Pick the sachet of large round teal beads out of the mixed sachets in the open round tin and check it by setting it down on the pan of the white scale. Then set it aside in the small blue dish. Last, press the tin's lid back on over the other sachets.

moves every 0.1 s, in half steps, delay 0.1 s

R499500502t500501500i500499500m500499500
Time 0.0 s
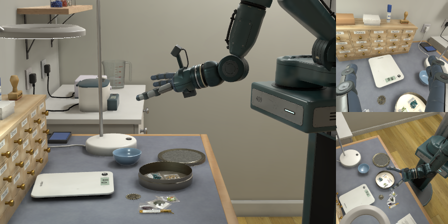C514 R490565561409528532528483594106t500437622i510562623m490562623e564496546

R501510507499500497500t500509500i500491500m500491500
R502524517497500496500t500512500i500488500m500488500
R502544529497500494500t500511499i500489499m500489499
R503562540494500490500t500508499i500490499m500490499
R504574548493500487500t500506500i500489500m500489500
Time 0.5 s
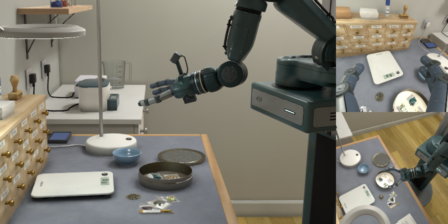C514 R490572565411532531527483595086t500449622i510549623m490549623e561498547

R504580550494500485500t500506500i500488500m500488500
R504584550494500485500t500506500i500488500m500488500
R505584553493500484500t500507500i500495500m500495500
R505584553493500484500t500508500i500495500m500495500
R505584553493500487500t500509500i500496500m500496500
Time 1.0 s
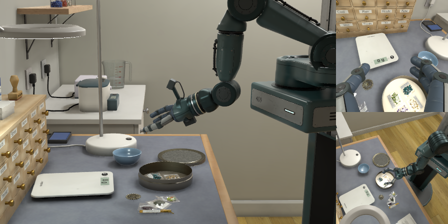C514 R491596580416546529525486596061t500460622i510535623m490535623e548513561

R506584551493500487500t500498500i500498500m500498500
R506582551493500484500t500501500i500495500m500495500e463556559
R506580551493500484500t500504500i500499500m500499500e464552562
R504576548493498487500t500505500
R504564539495498488500t500504500
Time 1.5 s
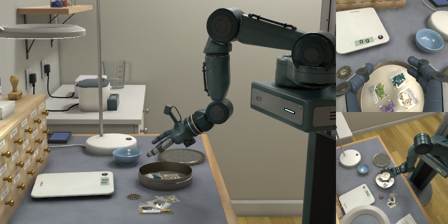C514 R493616592422557526524488596053t500464622i510531623m490531623e540525574

R504544530496500491500t500503500i500498500m500498500
R504526518t500501500i500501500m500501500
Rt500501500i500501500m500501500
Ri500501500m500501500
hold
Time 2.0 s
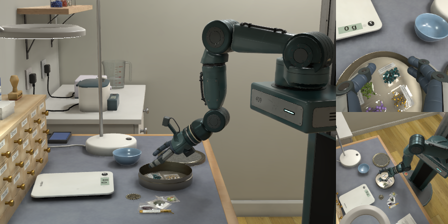C514 R494625597425561525523489597050t500467622i510532623m490532623e539533581

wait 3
R500498504
hold
hold
R501504503
R499518502
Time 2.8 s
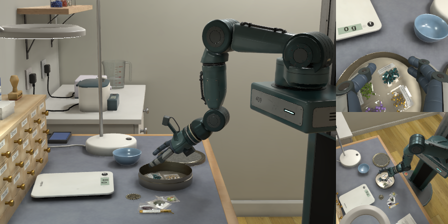C514 R494625597425561525523489597050t500467622i510532623m490532623e539533581

R499532502
R499538502
R501538503
R501534503
R501528503t500504500i500496500m500496500
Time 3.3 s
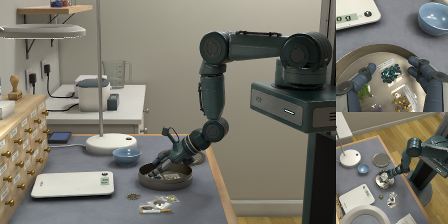C514 R493633597425561525523489597050t500467622i510532623m490532623e537540582

R502516501501498498500t500512500i500488500m500488500
R501504503503498499500t500512500i500488500m500488500
R502504501501498498500t500513500i500488500m500488500
R500506500501498498500t500506500i500489500m500487500
R500506500504496497500t500507500i500495500m500487500
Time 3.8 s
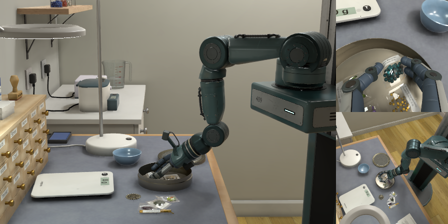C514 R493635597425561525522487597026t500480623i510517623m490525624e537543583

R501506498504496497500t500503499i500499499m500493499
R501506498502496496500t500508498i500497499m500495498
R500506500504494497500t500511496i500493498m500492497
R500504500506494497500t500512496i500492498m500490497
R500504500506494497500m500491498
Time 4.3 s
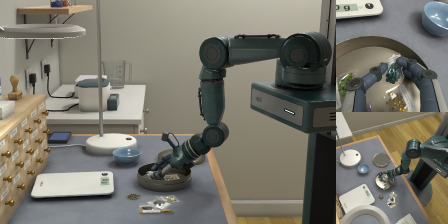C514 R493636597425561525517481597015t500488621i510512622m490521623e537544582

R501504498506492497500
R500502500506492497500i500496499
R500502500i500496499m500494499
Rt500504499m500494499
Ri500496499
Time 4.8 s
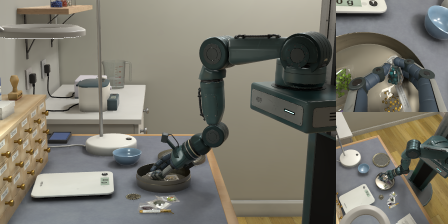C514 R493636597425561525512476596006t500492620i510509622m490517622e537544582

Rt500504499m500494499
hold
Rt500503499i500497499m500495499
Rt500501500i500499500m500497500
Rt500500501m500498500
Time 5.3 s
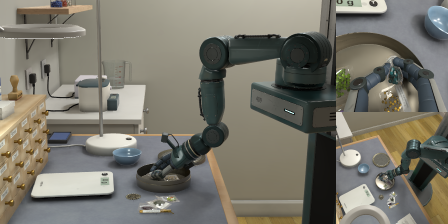C514 R493636597425561525512476596005t500493620i510508622m490516622e537544582

Rt500499500i500500501m500499500
Rt500499500
hold
hold
Ri500500499m500499500
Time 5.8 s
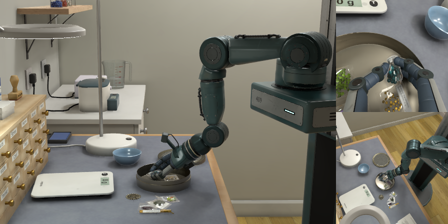C514 R493636597425561525512476596009t500490622i510509623m490516622e537544582

hold
Rt500500501m500500501
R502496501
R502490501t500501500i500499500m500499500
R499484502
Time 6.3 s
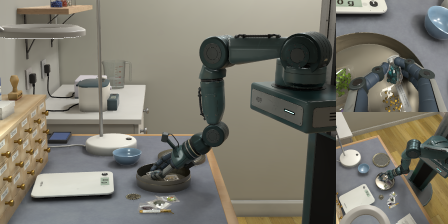C514 R493635597425561525512476596011t500489623i510510622m490517623e537543582

R499478502t500501499e510478494
R502466501m500499500
R502454501i500500501
R501456503
R498464504
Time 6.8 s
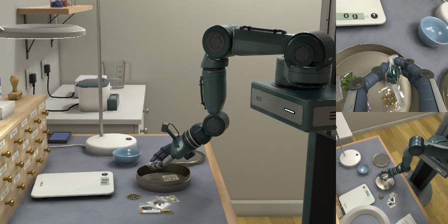C514 R493627597425561525512476596011t500489622i510510623m490517623e539536581

R499480502
R501492503t500501500
Ri500500499
hold
hold
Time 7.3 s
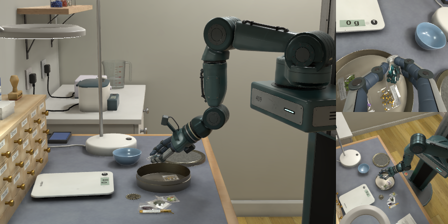C514 R493623597425561525512476596011t500488622i510510623m490517623e540531581

hold
hold
hold
hold
hold
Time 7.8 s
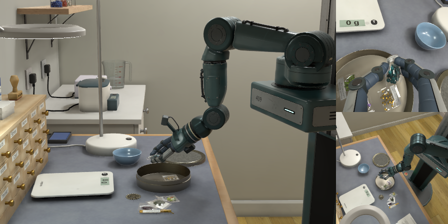C514 R493623597425561525512476596011t500488622i510510623m490517623e540531581

hold
hold
hold
hold
hold
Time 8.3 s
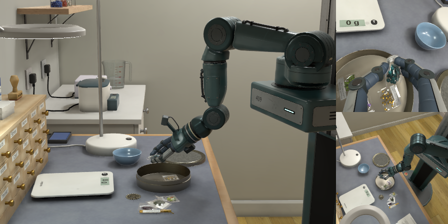C514 R493623597425561525512476596011t500488622i510510623m490517623e540531581

hold
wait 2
R496500500
R481498494
R459496487
R433494477501500503500
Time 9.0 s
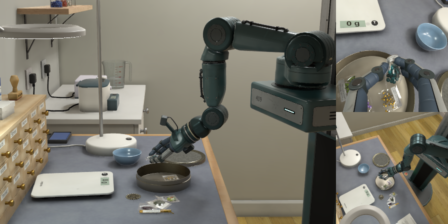C514 R492623596425561524512476596011t500488622i510510623m490517623e539531580

R413492468500500504500
R401492464500500504500
R397492464
R397490464501502503500
R398490462502502505500
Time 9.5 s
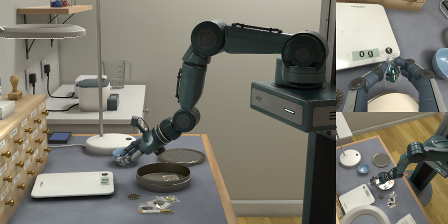C514 R466621587423559525513476596011t500488622i510510623m490517623e527534565

R399490463
R399492463500500504500
R403504465
R416520470500500504500
R450534484e478562490
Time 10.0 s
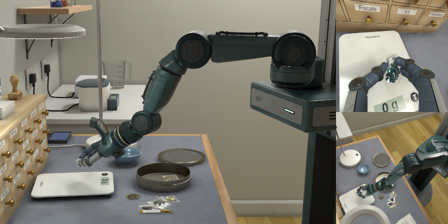C514 R439621577422557526515476596011t500488622i510510623m490517623e515543558

R484544496
R501542503
R503532504
R501518503
hold
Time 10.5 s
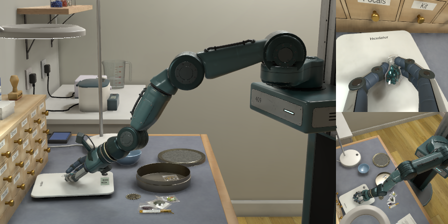C514 R434630575421556526515476596011t500488622i510510623m490517623e514553557

hold
hold
hold
hold
hold
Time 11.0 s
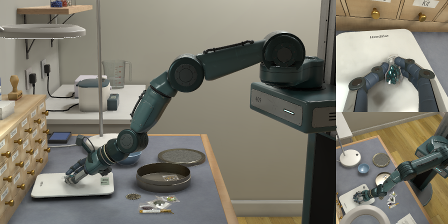C514 R434631575421556526515476596011t500488622i510510623m490517623e514553558

hold
hold
hold
R501500503495504502500
R503500504486508504500t500497500i500503501m500502500
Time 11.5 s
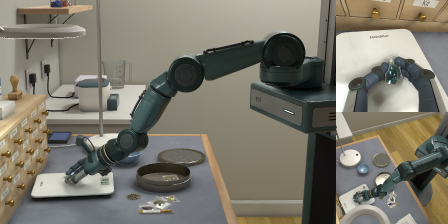C514 R434631575421556526515476596011t500488622i510510623m490517623e514554558

R503498504484510505500t500487500i500513501m500509500
R501494503486510504500t500480500i500520500m500514500
R501490503489508503500t500482500i500519500m500513500
R502486501494504503500
R504482502
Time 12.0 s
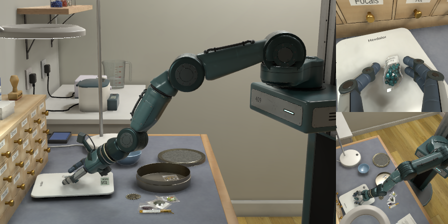C514 R434630575421556526523488597042t500471623i510527624m490529623e515553558

R503482504
R501484503
R501488503
hold
hold
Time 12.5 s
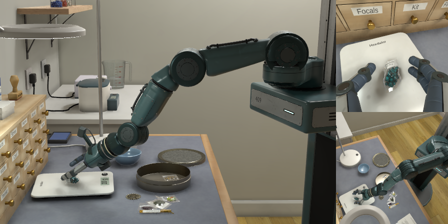C514 R434626575421555526524489597052t500467623i510533624m490533623e515550557

hold
hold
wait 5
R504510502
R506520501
R504526502
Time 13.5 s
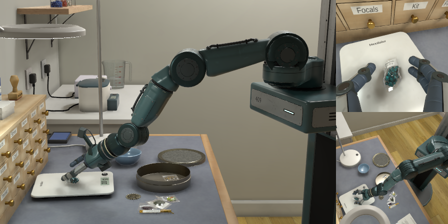C514 R435627575421555526523489597052t500467623i510533624m490533623e515550557

R503524504t500504500i500496500m500496500
R501514503t500512500i500488500m500488500
R502504501501498498500t500512500i500488500m500488500
R502502501504498497500t500513500i500487500m500488500
R502502501504498497500t500512499i500487499m500487499
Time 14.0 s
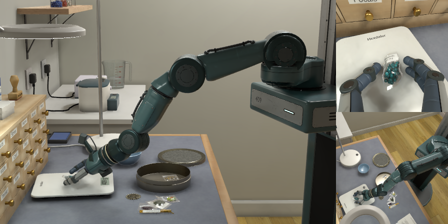C514 R435631576421555526523487596031t500479623i510521624m490526624e515554558

R501502498503496499500t500506499i500494499m500486499
R501504498503496499500t500505499i500494499m500487499
R503504499504496497500t500504499i500497499m500496499
R502504501505496496500t500507498i500495499m500495498
R502504501505494496500t500510497i500493498m500492497
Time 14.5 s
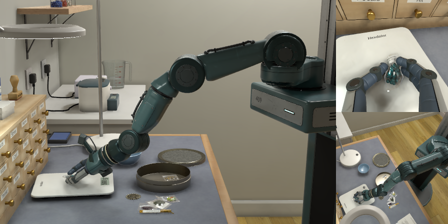C514 R435631575421555526520483596015t500487622i510513623m490520624e514554558

R503502499506494497500
R503502499509492496500
R501502498509492496500t500505498i500495499m500492498
hold
R502500501
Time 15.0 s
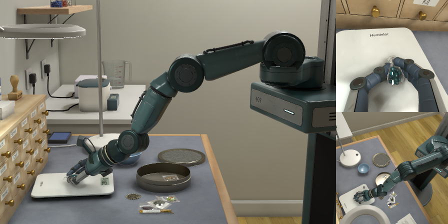C514 R435631575421556526514475596005t500493620i510509622m490516623e514554558

hold
R502500501500500500500t500503499
Ri500497499m500496499
Rt500502500i500498499
Rt500501500m500497499
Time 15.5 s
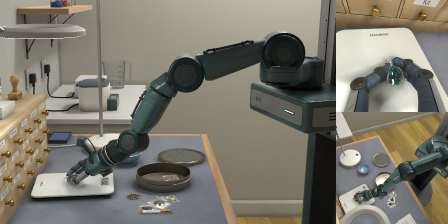C514 R435631575421556526514475596003t500494620i510508622m490515623e514554558

Rt500501500i500499500
Rt500501500i500499500m500498500
Rt500499500
Ri500499500m500499500
hold
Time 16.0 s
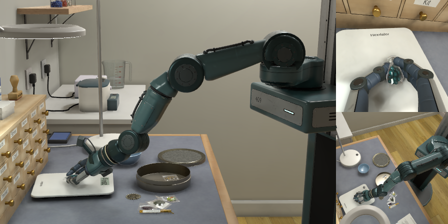C514 R435631575421556526514475596007t500491622i510509623m490515623e514553557

Rt500501500i500499500
Rt500501500
hold
hold
R501494503i500499500
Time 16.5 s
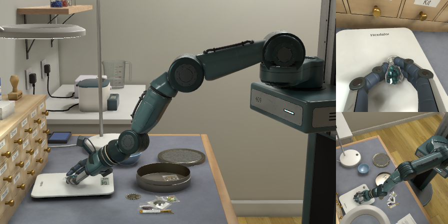C514 R435631575421556526514475596008t500490622i510509623m490516623e514553557

R501484503t500501500m500499500
R501470503i500500499
R503460504
R501454503
R501456503
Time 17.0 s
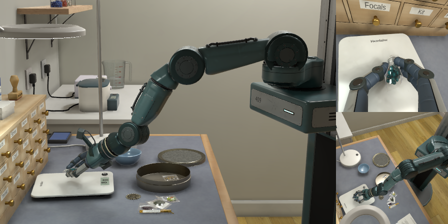C514 R435624575421556526514475596009t500489622i510510623m490516623e515546557

R501472503i500499501
hold
Ri500499500
hold
hold
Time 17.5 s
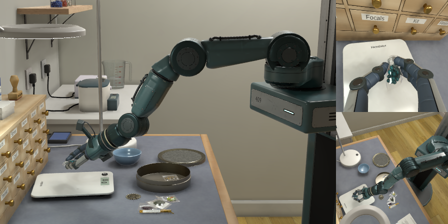C514 R435620575421556526514475596009t500489623i510510623m490516623e515543557

hold
hold
hold
hold
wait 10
R510496519498496495500
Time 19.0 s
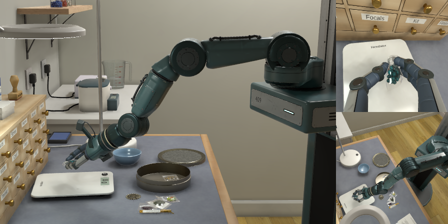C514 R435620575421556526514475596009t500489623i510510623m490516623e515543557

R522494539499494490500
R536492563497490485500
R545490580494488481500
R552490592495486477500
R553494595495486477500
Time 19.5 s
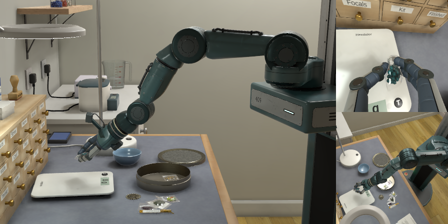C514 R443619589427566518503476597009t500489623i510510623m490516623e517537567

R553498595495486477500
R554502593496484475500
R555504594496484475500
R554506593495484477500
R551510590495484477500
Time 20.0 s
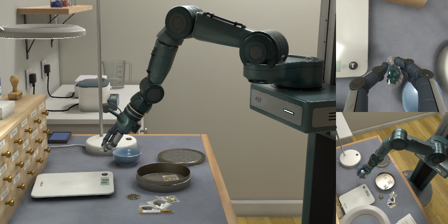C514 R458619614441581507486482597009t500489623i510510623m490516623e515524592

R549512586494486478500
R540508568495490484500
R529506548498492487500
R515502522
hold
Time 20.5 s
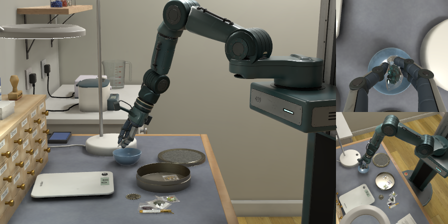C514 R468622631455589498474488596009t500489623i510510623m490516623e513520616

hold
hold
R502498501
hold
hold
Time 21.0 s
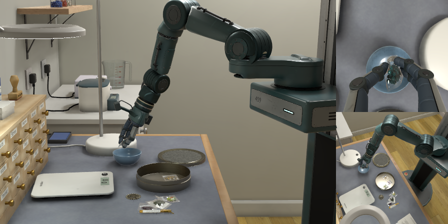C514 R468622631455589499474488596009t500489623i510510623m490516623e513520616

hold
hold
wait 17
R501518498
R502536496
R504540497
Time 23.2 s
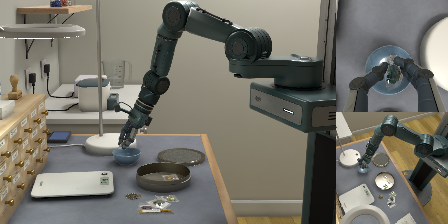C514 R468626631455589498474488596009t500489623i510510623m490516623e512523616

R503536499
R503530499
R503524499
R503514499
hold
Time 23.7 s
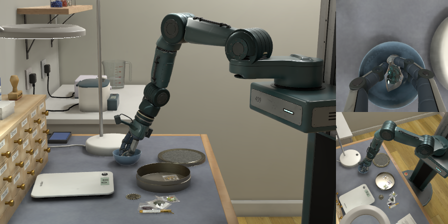C514 R468633631455589498474488596009t500489623i510509623m490516623e512530617

hold
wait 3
R503498499
R504498497
hold
R501498498
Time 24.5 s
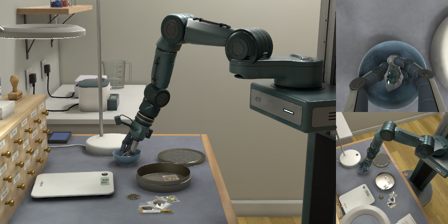C514 R468634631455589499474488596009t500489623i510509623m490516623e512530617

hold
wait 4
Rt500501500i500501500m500499500
R503496499t500498500i500502500
R503494499t500490500i500510500m500504500
R500494500t500495499i500505500m500499499
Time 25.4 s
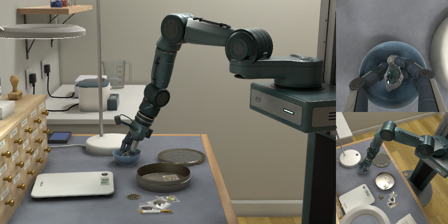C514 R468633631455589499474488596012t500488623i510511623m490516624e512530616

R500490500t500488499i500511500m500507499
R502486501t500492499m500506500
R503482499t500494500i500507500
R503476499
R503462499
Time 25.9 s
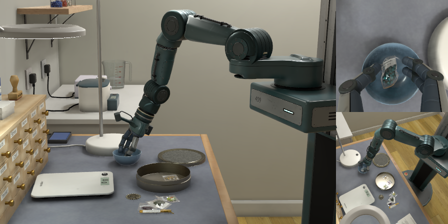C514 R468629630455589499474488596034t500475622i510523623m490523623e512526616

R503450499t500496500i500505500m500504500
R503446499t500488500i500513500m500513500e509458491
R502452501t500480500i500520500m500520500
R501470498t500481500i500519500m500519500
hold
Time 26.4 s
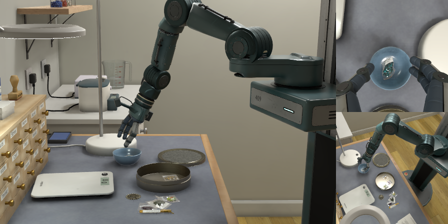C514 R468618631455589499474488596063t500461623i510538624m490538624e514517615

hold
R502498501
Rt500498500i500502500m500503500
R509496500507494495500t500490500i500510500m500511500
R517496502517488489500t500490500i500512500m500512500
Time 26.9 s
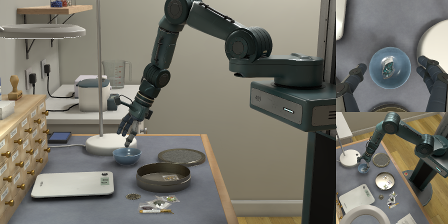C514 R468618631455589499473488596082t500451622i510547623m490547624e514516615

R525494505530482482500t500492500
R533492507539476476500t500495500
R539492508541470470500t500498500
R544494508539468467500
R544496511535466465500
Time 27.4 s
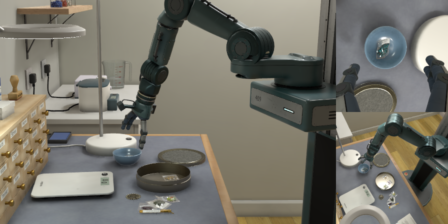C514 R476616633472594519450469581104t500441622i510559623m490559623e514512607

R546498512530462462500
R548500513519458460500
R551504515510458460500
R552508517499456461500
R551510515489456462500
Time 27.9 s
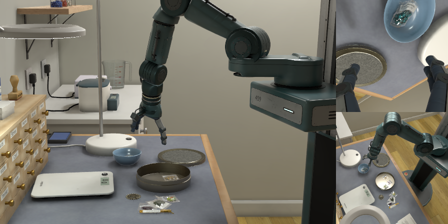C514 R490617637498595531413483546104t500441622i510559623m490559623e511509610

R550512516478456465500
R547514514472458468500
R545516513467460473500
R540516510464462478500
R532512508469470485500
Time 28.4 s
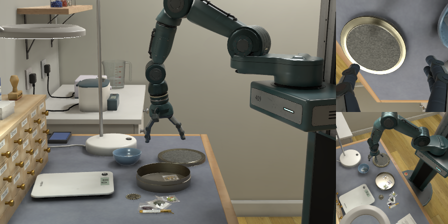C514 R501620640515598512402514514104t500441622i510559623m490559623e513512621

R522508505478478490500
R513504501487488495500
R505500498
hold
hold
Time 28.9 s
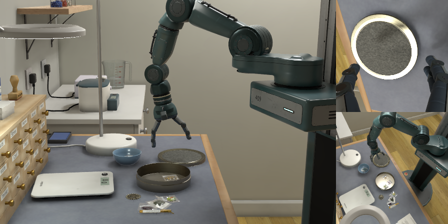C514 R505622641521598500402521499104t500441622i510559623m490559623e515515627

R502512501
R502524501
R500532500
R501534498
R503530499
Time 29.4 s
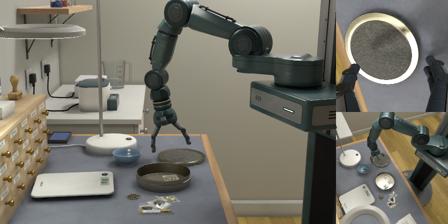C514 R505629641521598500402521499104t500441622i510559623m490559623e513520629

R504524497
R503514499502500501500
hold
hold
hold
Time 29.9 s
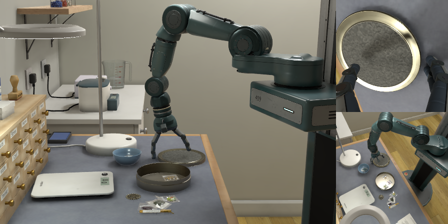C514 R505632641521598500402521499104t500441622i510559623m490559623e512524629

R514498499
R526498498
R538498501
R547498501
R555498500
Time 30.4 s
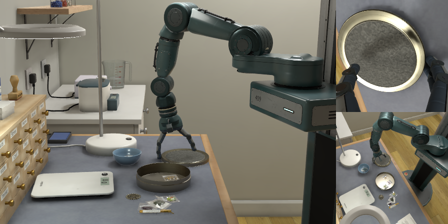C514 R512632641521598500402521499104t500441622i510559623m490559623e515522632

R557498500
R553498499
R547498498
R538498501
R530498500
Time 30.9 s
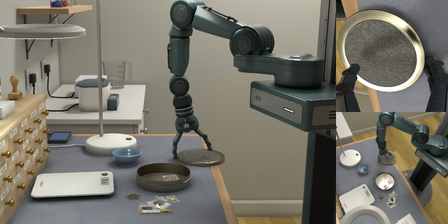C514 R525632642521598500402521499104t500441622i510559623m490559623e519519637

R517500498
hold
hold
hold
R503480499498498499500t500509500i500492500m500492500
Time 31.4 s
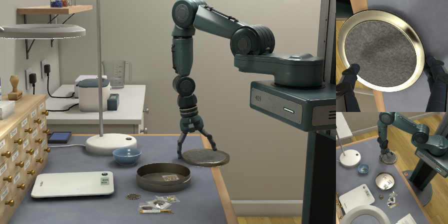C514 R527632641521598500402521499104t500441622i510559623m490559623e520519637

R504460500496498503500t500513500i500488500m500489500
R518456501495496513500i500489500m500489500
R529462502494494524500t500507499i500489499m500490499
R530474503493492526500t500504500i500489500m500489500e561470518
R528486499494494524500t500504500i500488500m500489500e561484506
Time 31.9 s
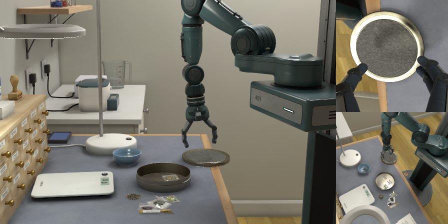C514 R531623643507600496400507494073t500455622i510542623m490543623e530509640

R525492496496496520500t500505500i500488500m500488500e555494503
R530494500495496525500t500507500i500488500m500488500
R537498504494494531500t500508500i500489500m500488500
R542500507495494534500t500509500i500495500m500495500
R543502510494494536500t500509500i500496500m500495500
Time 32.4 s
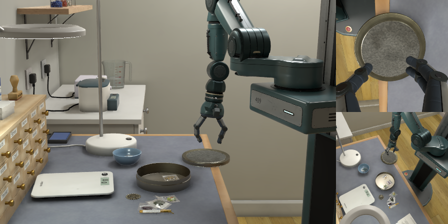C514 R537622643485599492402485489050t500463622i510527623m490527623e544508642

R540504510496494537500t500511500
R540504510496494537500t500502499i500496499m500496499
R538506510496494537500t500505499i500494499m500494499
R538506510494494536500t500502500i500499500m500499500
R538506510494496536500t500506500i500498500m500498500
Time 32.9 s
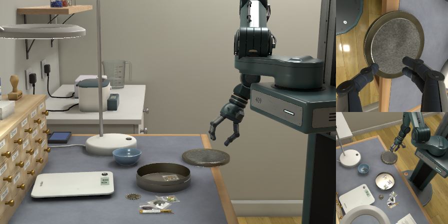C514 R548623646452586486415450485034t500473622i510522623m490521623e576517657

R536508509496496537500t500502500i500503500m500503500
R535510508497494535500i500502500
R533512507495494534500
R528514506494496536500
R525518505494498536500
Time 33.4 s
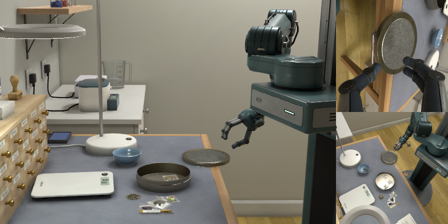C514 R556625648429568480434427484034t500475622i510524623m490524623e596528664

R520522504492498535500
R514524503492498535500
R511528501491498536500
R504532500490500535500
R497532496492500532500
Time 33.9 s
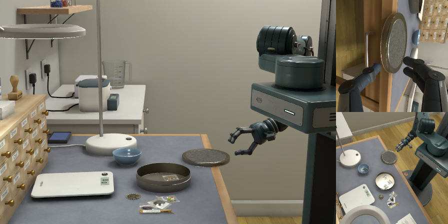C514 R560632649410536474466407491035t500475622i510524623m490524623e612554665

R488528493494500527500e488580468
R475520491495502518500e478556474
R463512489497502510500
R461506488
R463500489
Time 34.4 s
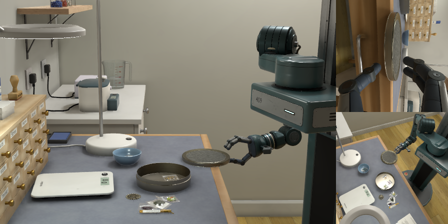C514 R554636647406520473480402495035t500475622i510524623m490524623e608567661

R473500492
hold
hold
hold
Rt500504500i500496500m500496500
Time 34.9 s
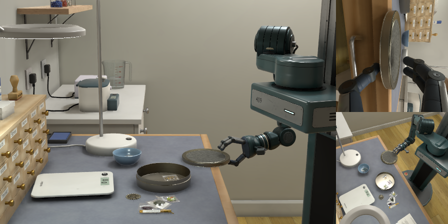C514 R550636646406521473480402494035t500475622i510524623m490524623e604567662

hold
Rt500504500i500496500m500496500
R499498497t500504500i500496500m500496500
Rt500504500i500496500m500496500
Rt500504500i500496500m500496500
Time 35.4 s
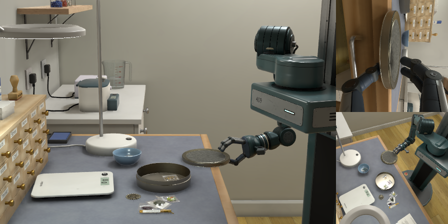C514 R550636646406521473480402494024t500481622i510519623m490519623e604567662

Rt500504500i500496500m500496500
Rt500504500i500496500m500496500
Rt500504500i500496500m500496500
Rt500504500i500496500m500496500
Rt500504500i500496500m500496500
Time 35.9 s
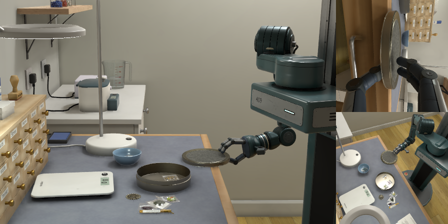C514 R550636646406521473480402494013t500486622i510513623m490514623e604567662

Rt500504500i500496500m500496500
Rt500504500i500496500m500496500
Rt500504500i500496500m500496500
Rt500499500i500501500m500495500
Rt500505497i500496498m500496498
Rt500514493i500489495m500491495
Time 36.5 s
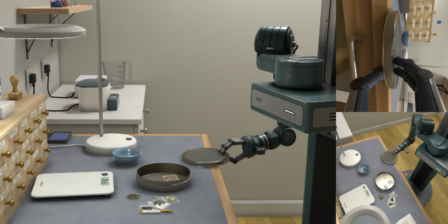C514 R550636646406521473480402494005t500490623i510510623m490509624e604567662

Rt500521488i500484492m500486492
Rm500484492
Rt500516491i500484492
Rt500515492i500483492
hold
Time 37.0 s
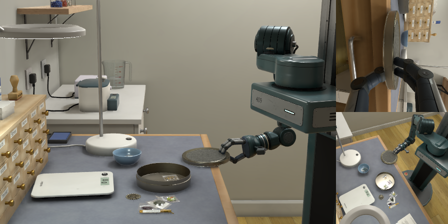C514 R550636646406520473481402495000t500495620i510508622m490509622e604567662

hold
R500492500501500498500
R500476500499500502500
R496462498500500504500
R495454497499500506500
R490444497497498510500
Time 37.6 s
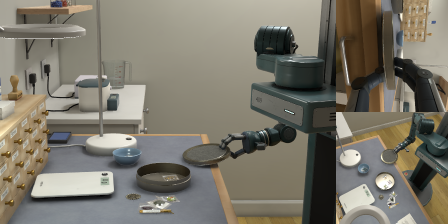C514 R550629646405516473484401496000t500496620i510506622m490507622e605562663

R485434499496498511500
R483438498496500511500
R486450497497500510500t500513493m500485492
R490470497499500506500
R496486498
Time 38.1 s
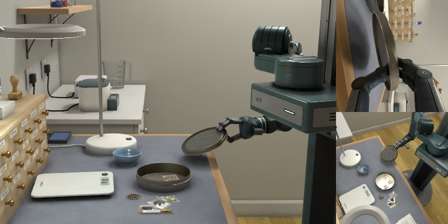C514 R546616646404508472492400498000t500496619i510507622m490507622e603554666

hold
hold
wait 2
R496500498t500512494m500484491
R495502497
hold
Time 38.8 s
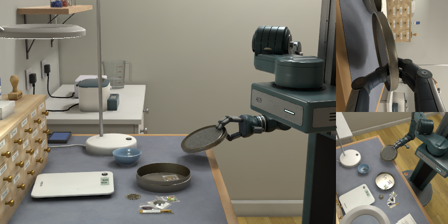C514 R546615646404507472493400498000t500496619i510507622m490507622e603554666

hold
R498498495
R489498483500496500500
R475498466499490502500
R458496447499482502500
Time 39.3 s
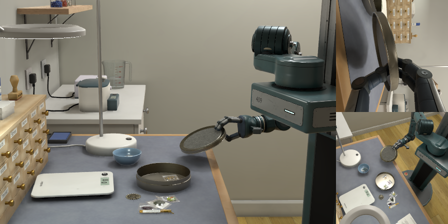C514 R545615644405507471493400498000t500496619i510507622m490507622e602554666

R446494432499476502500
R439492421499472502500
R436494417499472502500
R436494417501472503500
R438492418501470503500
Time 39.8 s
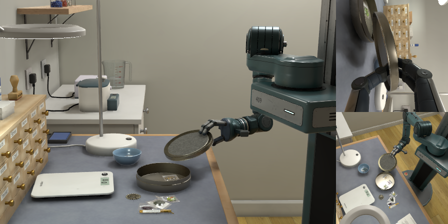C514 R530614625414505450495400498000t500496619i510507622m490507622e584555667

R437492420499472502500t500511495i500484491
R435496419499474502500
R437500420500476500500
R440506426500482500500
R454512443499490502500
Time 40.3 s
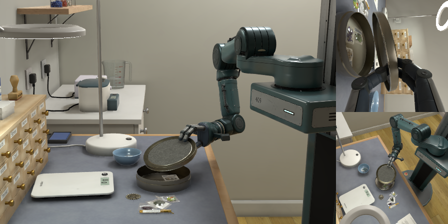C514 R511613601429504429497400497000t500496620i510506622m490507622e547556657

R468518462
R485522482500500500500
R499522497
R508516507
R511510508
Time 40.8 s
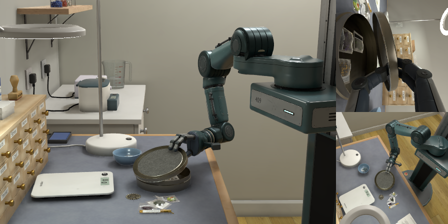C514 R508619597431503428498400498000t500496620i510506622m490507622e541561652

R510510508
R509510505
R505506503
R502502501
hold
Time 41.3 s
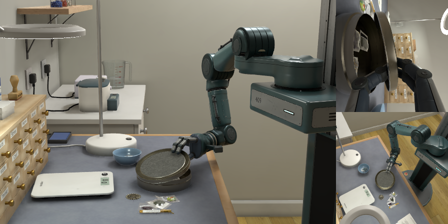C514 R509620599431503428498400498000t500496620i510506622m490506622e544563653

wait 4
R503498499t500511495m500483490
hold
hold
hold
R503494499504500497500t500506498i500492496m500492496
R504490500506500494500t500501500i500499500m500499500
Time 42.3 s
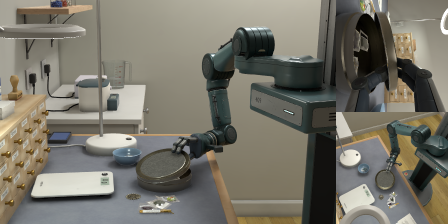C514 R509620599431504428498400497000t500495620i510506622m490506622e544563653

R503492499513500489500t500499500i500502500m500501500
R503500499519500483500t500497500i500503500m500502500
R504508500520500479500t500497499i500503499m500503499
R507514504523500479500t500501499i500499499m500499499
R504512502527500476500t500495500i500505500m500505500
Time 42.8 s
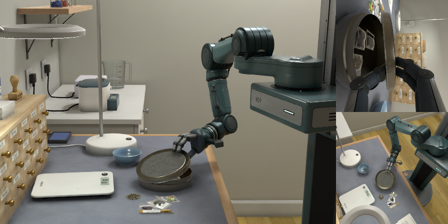C514 R510621599432524430483403483003t500492620i510510622m490509622e543552655

R499506497528500474500t500493502i500505501m500506501
R498502495526500473500t500489502i500508501m500508501
R497500494526500473500t500493502i500505501
R497498496528500474500t500493501i500506501m500506501
R503498499528498474500t500496500
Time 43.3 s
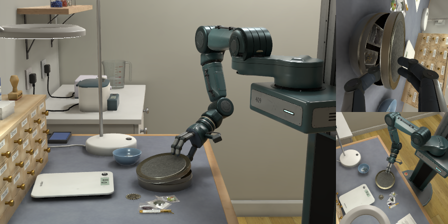C514 R510623599442555440462416461021t500482622i510517623m490517623e535536649

R516496513528500474500t500490500i500510500m500510500
R526494523528500474500t500497500i500504500m500504500
R520498518526500473500t500491500i500510500m500510500
R506504506526500473500t500497500i500504500m500504500
R491506491528500474500t500490500i500511500m500511500
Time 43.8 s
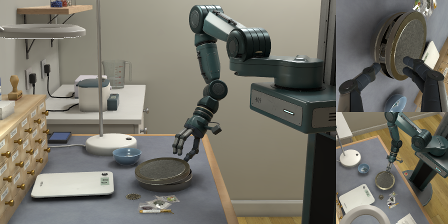C514 R514623603459580457444440443040t500472622i510526624m490526623e530521638

R482506479528500474500t500497500i500503500m500503500
R475506470525500475500t500490500i500510500m500510500
R473504469524500477500t500484500i500516500m500516500
R482506479519500483500t500477500i500523500m500522500
R492508489513500489500i500519500m500519500
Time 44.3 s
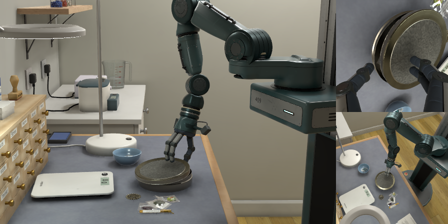C514 R509625598479595477434469432070t500457623i510541624m490541624e516514614

R496508498508500493500t500489499i500512499m500513499
R496506498508500493500t500493499m500506499
R499504497
Rt500498500
hold
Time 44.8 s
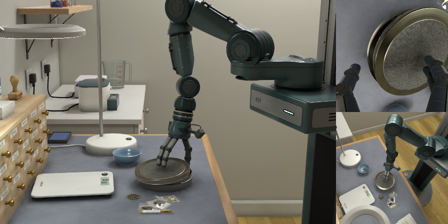C514 R508627597484597484432478430102t500441622i510557623m490557623e514514608

Rt500501500
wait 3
R504498502
hold
R502500501
hold
hold
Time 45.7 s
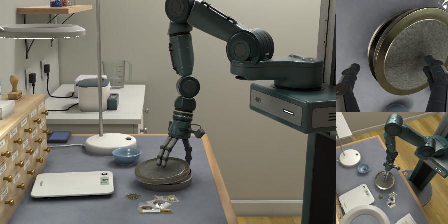C514 R508627597484597484432478430102t500441622i510557623m490558623e515514608

R494502494
R488506489
R490512490
R496514495
hold
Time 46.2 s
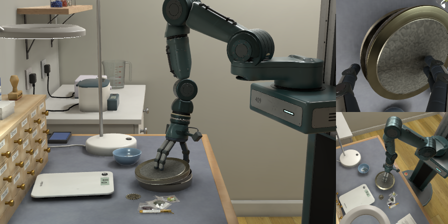C514 R506629595484597484432478430102t500441622i510557623m490558623e513516606

R502502501
hold
Rt500509500i500491500m500490500
Rt500507501i500497501m500497501
Rt500506502i500494502m500494502
Rt500510503i500491503m500491503
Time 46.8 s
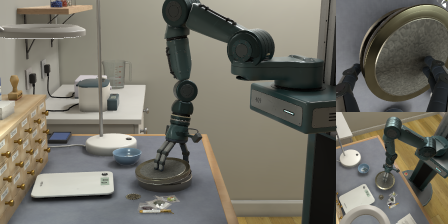C514 R506629595484597484432477430097t500445622i510556622m490556622e512517607

Rt500513502i500487503m500487503
Rt500512502
Rt500510500i500491501m500491501
Ri500492501m500492501
Rt500508499i500492500m500492500
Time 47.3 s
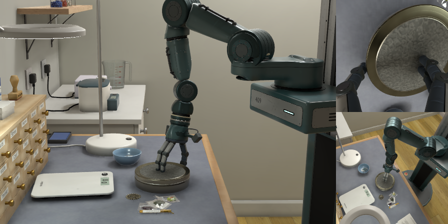C514 R506629595484597484432477430078t500456624i510548625m490548625e512517607

Rt500508499i500491500m500491500
Rt500509499i500490500m500490500
Rt500510499i500490500m500490500
Rt500511499i500489500m500489500
hold
Rt500508499i500491500m500491500
Rt500505500i500494500m500493500
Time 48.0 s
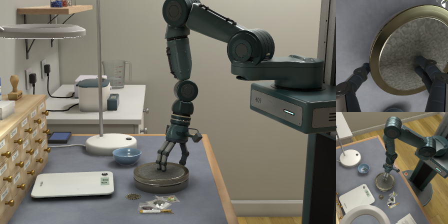C514 R506629595483597483432476430069t500460623i510544624m490543624e512517607

Rt500501500i500496500m500496500
Rt500499500i500498500m500498500
R502504501504500497500t500499500i500499500m500499500
R504506502506500494500t500496500i500502500m500502500
R505508503507500492500t500492499i500504500m500504500
R505512503507500492500t500491499i500504500m500504500
R505516503508500493500i500503500m500503500
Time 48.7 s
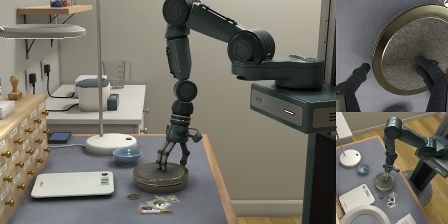C514 R506629596485598485432479430077t500456623i510547623m490547623e512517606

R504520502509500491500
R502518501508498490500t500499500i500496502m500496502
R500516500i500492503m500492503
Ri500488503m500489503
Ri500486504m500486504
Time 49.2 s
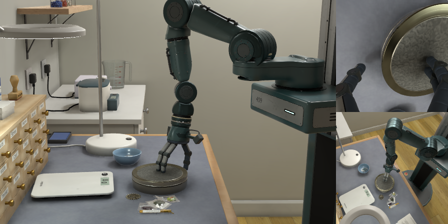C514 R508631597487598487432482429094t500450622i510559621m490559621e512518606

Ri500484504m500484504
Ri500482504m500482504
Ri500481504m500481504
Ri500479504m500480504
Ri500478504m500478504
Ri500477504m500477504
Ri500475503m500476503
Ri500474503m500475503
Ri500473503m500474503
R501514503i500473503m500473503
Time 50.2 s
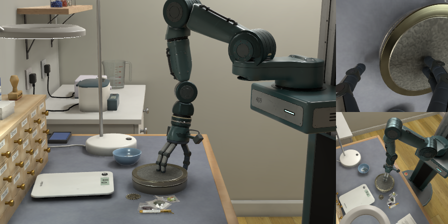C514 R507630596486598486432480430091t500450622i510555622m490555622e512518606

R499508502i500472502m500473502
R496504503i500473502m500473502
R496502503i500476501
R496502503m500482501
R497500501i500487501m500487501
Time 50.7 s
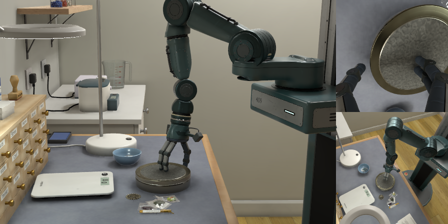C514 R507629596487598487432482429074t500450622i510538624m490538624e512515604

R497496501i500492501m500493501
R500492500i500498501m500499501
R501480503i500503500m500504500
R504460505i500512499m500512499
R513446514495500504500t500505500i500511498m500510498
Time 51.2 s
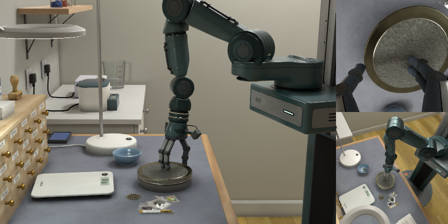C514 R506625596490599489431486429070t500450622i510533625m490534625e513510602

R523438524485500515500t500496500i500517498m500517498
R532440533480500521500t500487500i500522499m500521499
R534448534476500523500t500485500i500515500m500515500
R533454532473500524500i500511499m500511499
R533458527476500523500i500505499
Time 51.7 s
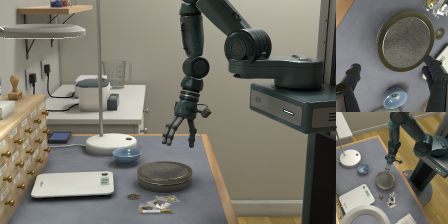C514 R513610603475594475435465433106t500438622i510559624m490559624e530499617

R530464524480500519500
R522474519483498514500
R512486511489498508500
R504494505
hold
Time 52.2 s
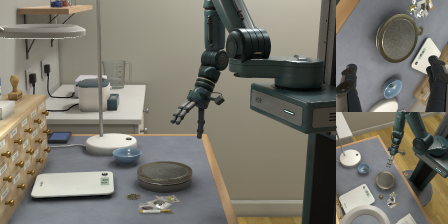C514 R518603608463585462441447439106t500436622i510563623m490563623e541497625

R501500498
hold
hold
hold
hold
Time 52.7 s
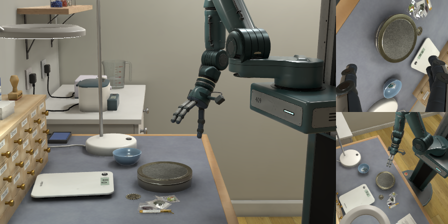C514 R518603608463585462441447439106t500436622i510563623m490563623e541497625

hold
hold
hold
hold
hold
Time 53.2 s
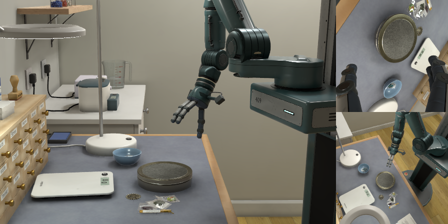C514 R518603608463585462441447439106t500436622i510563623m490563623e541497625

done
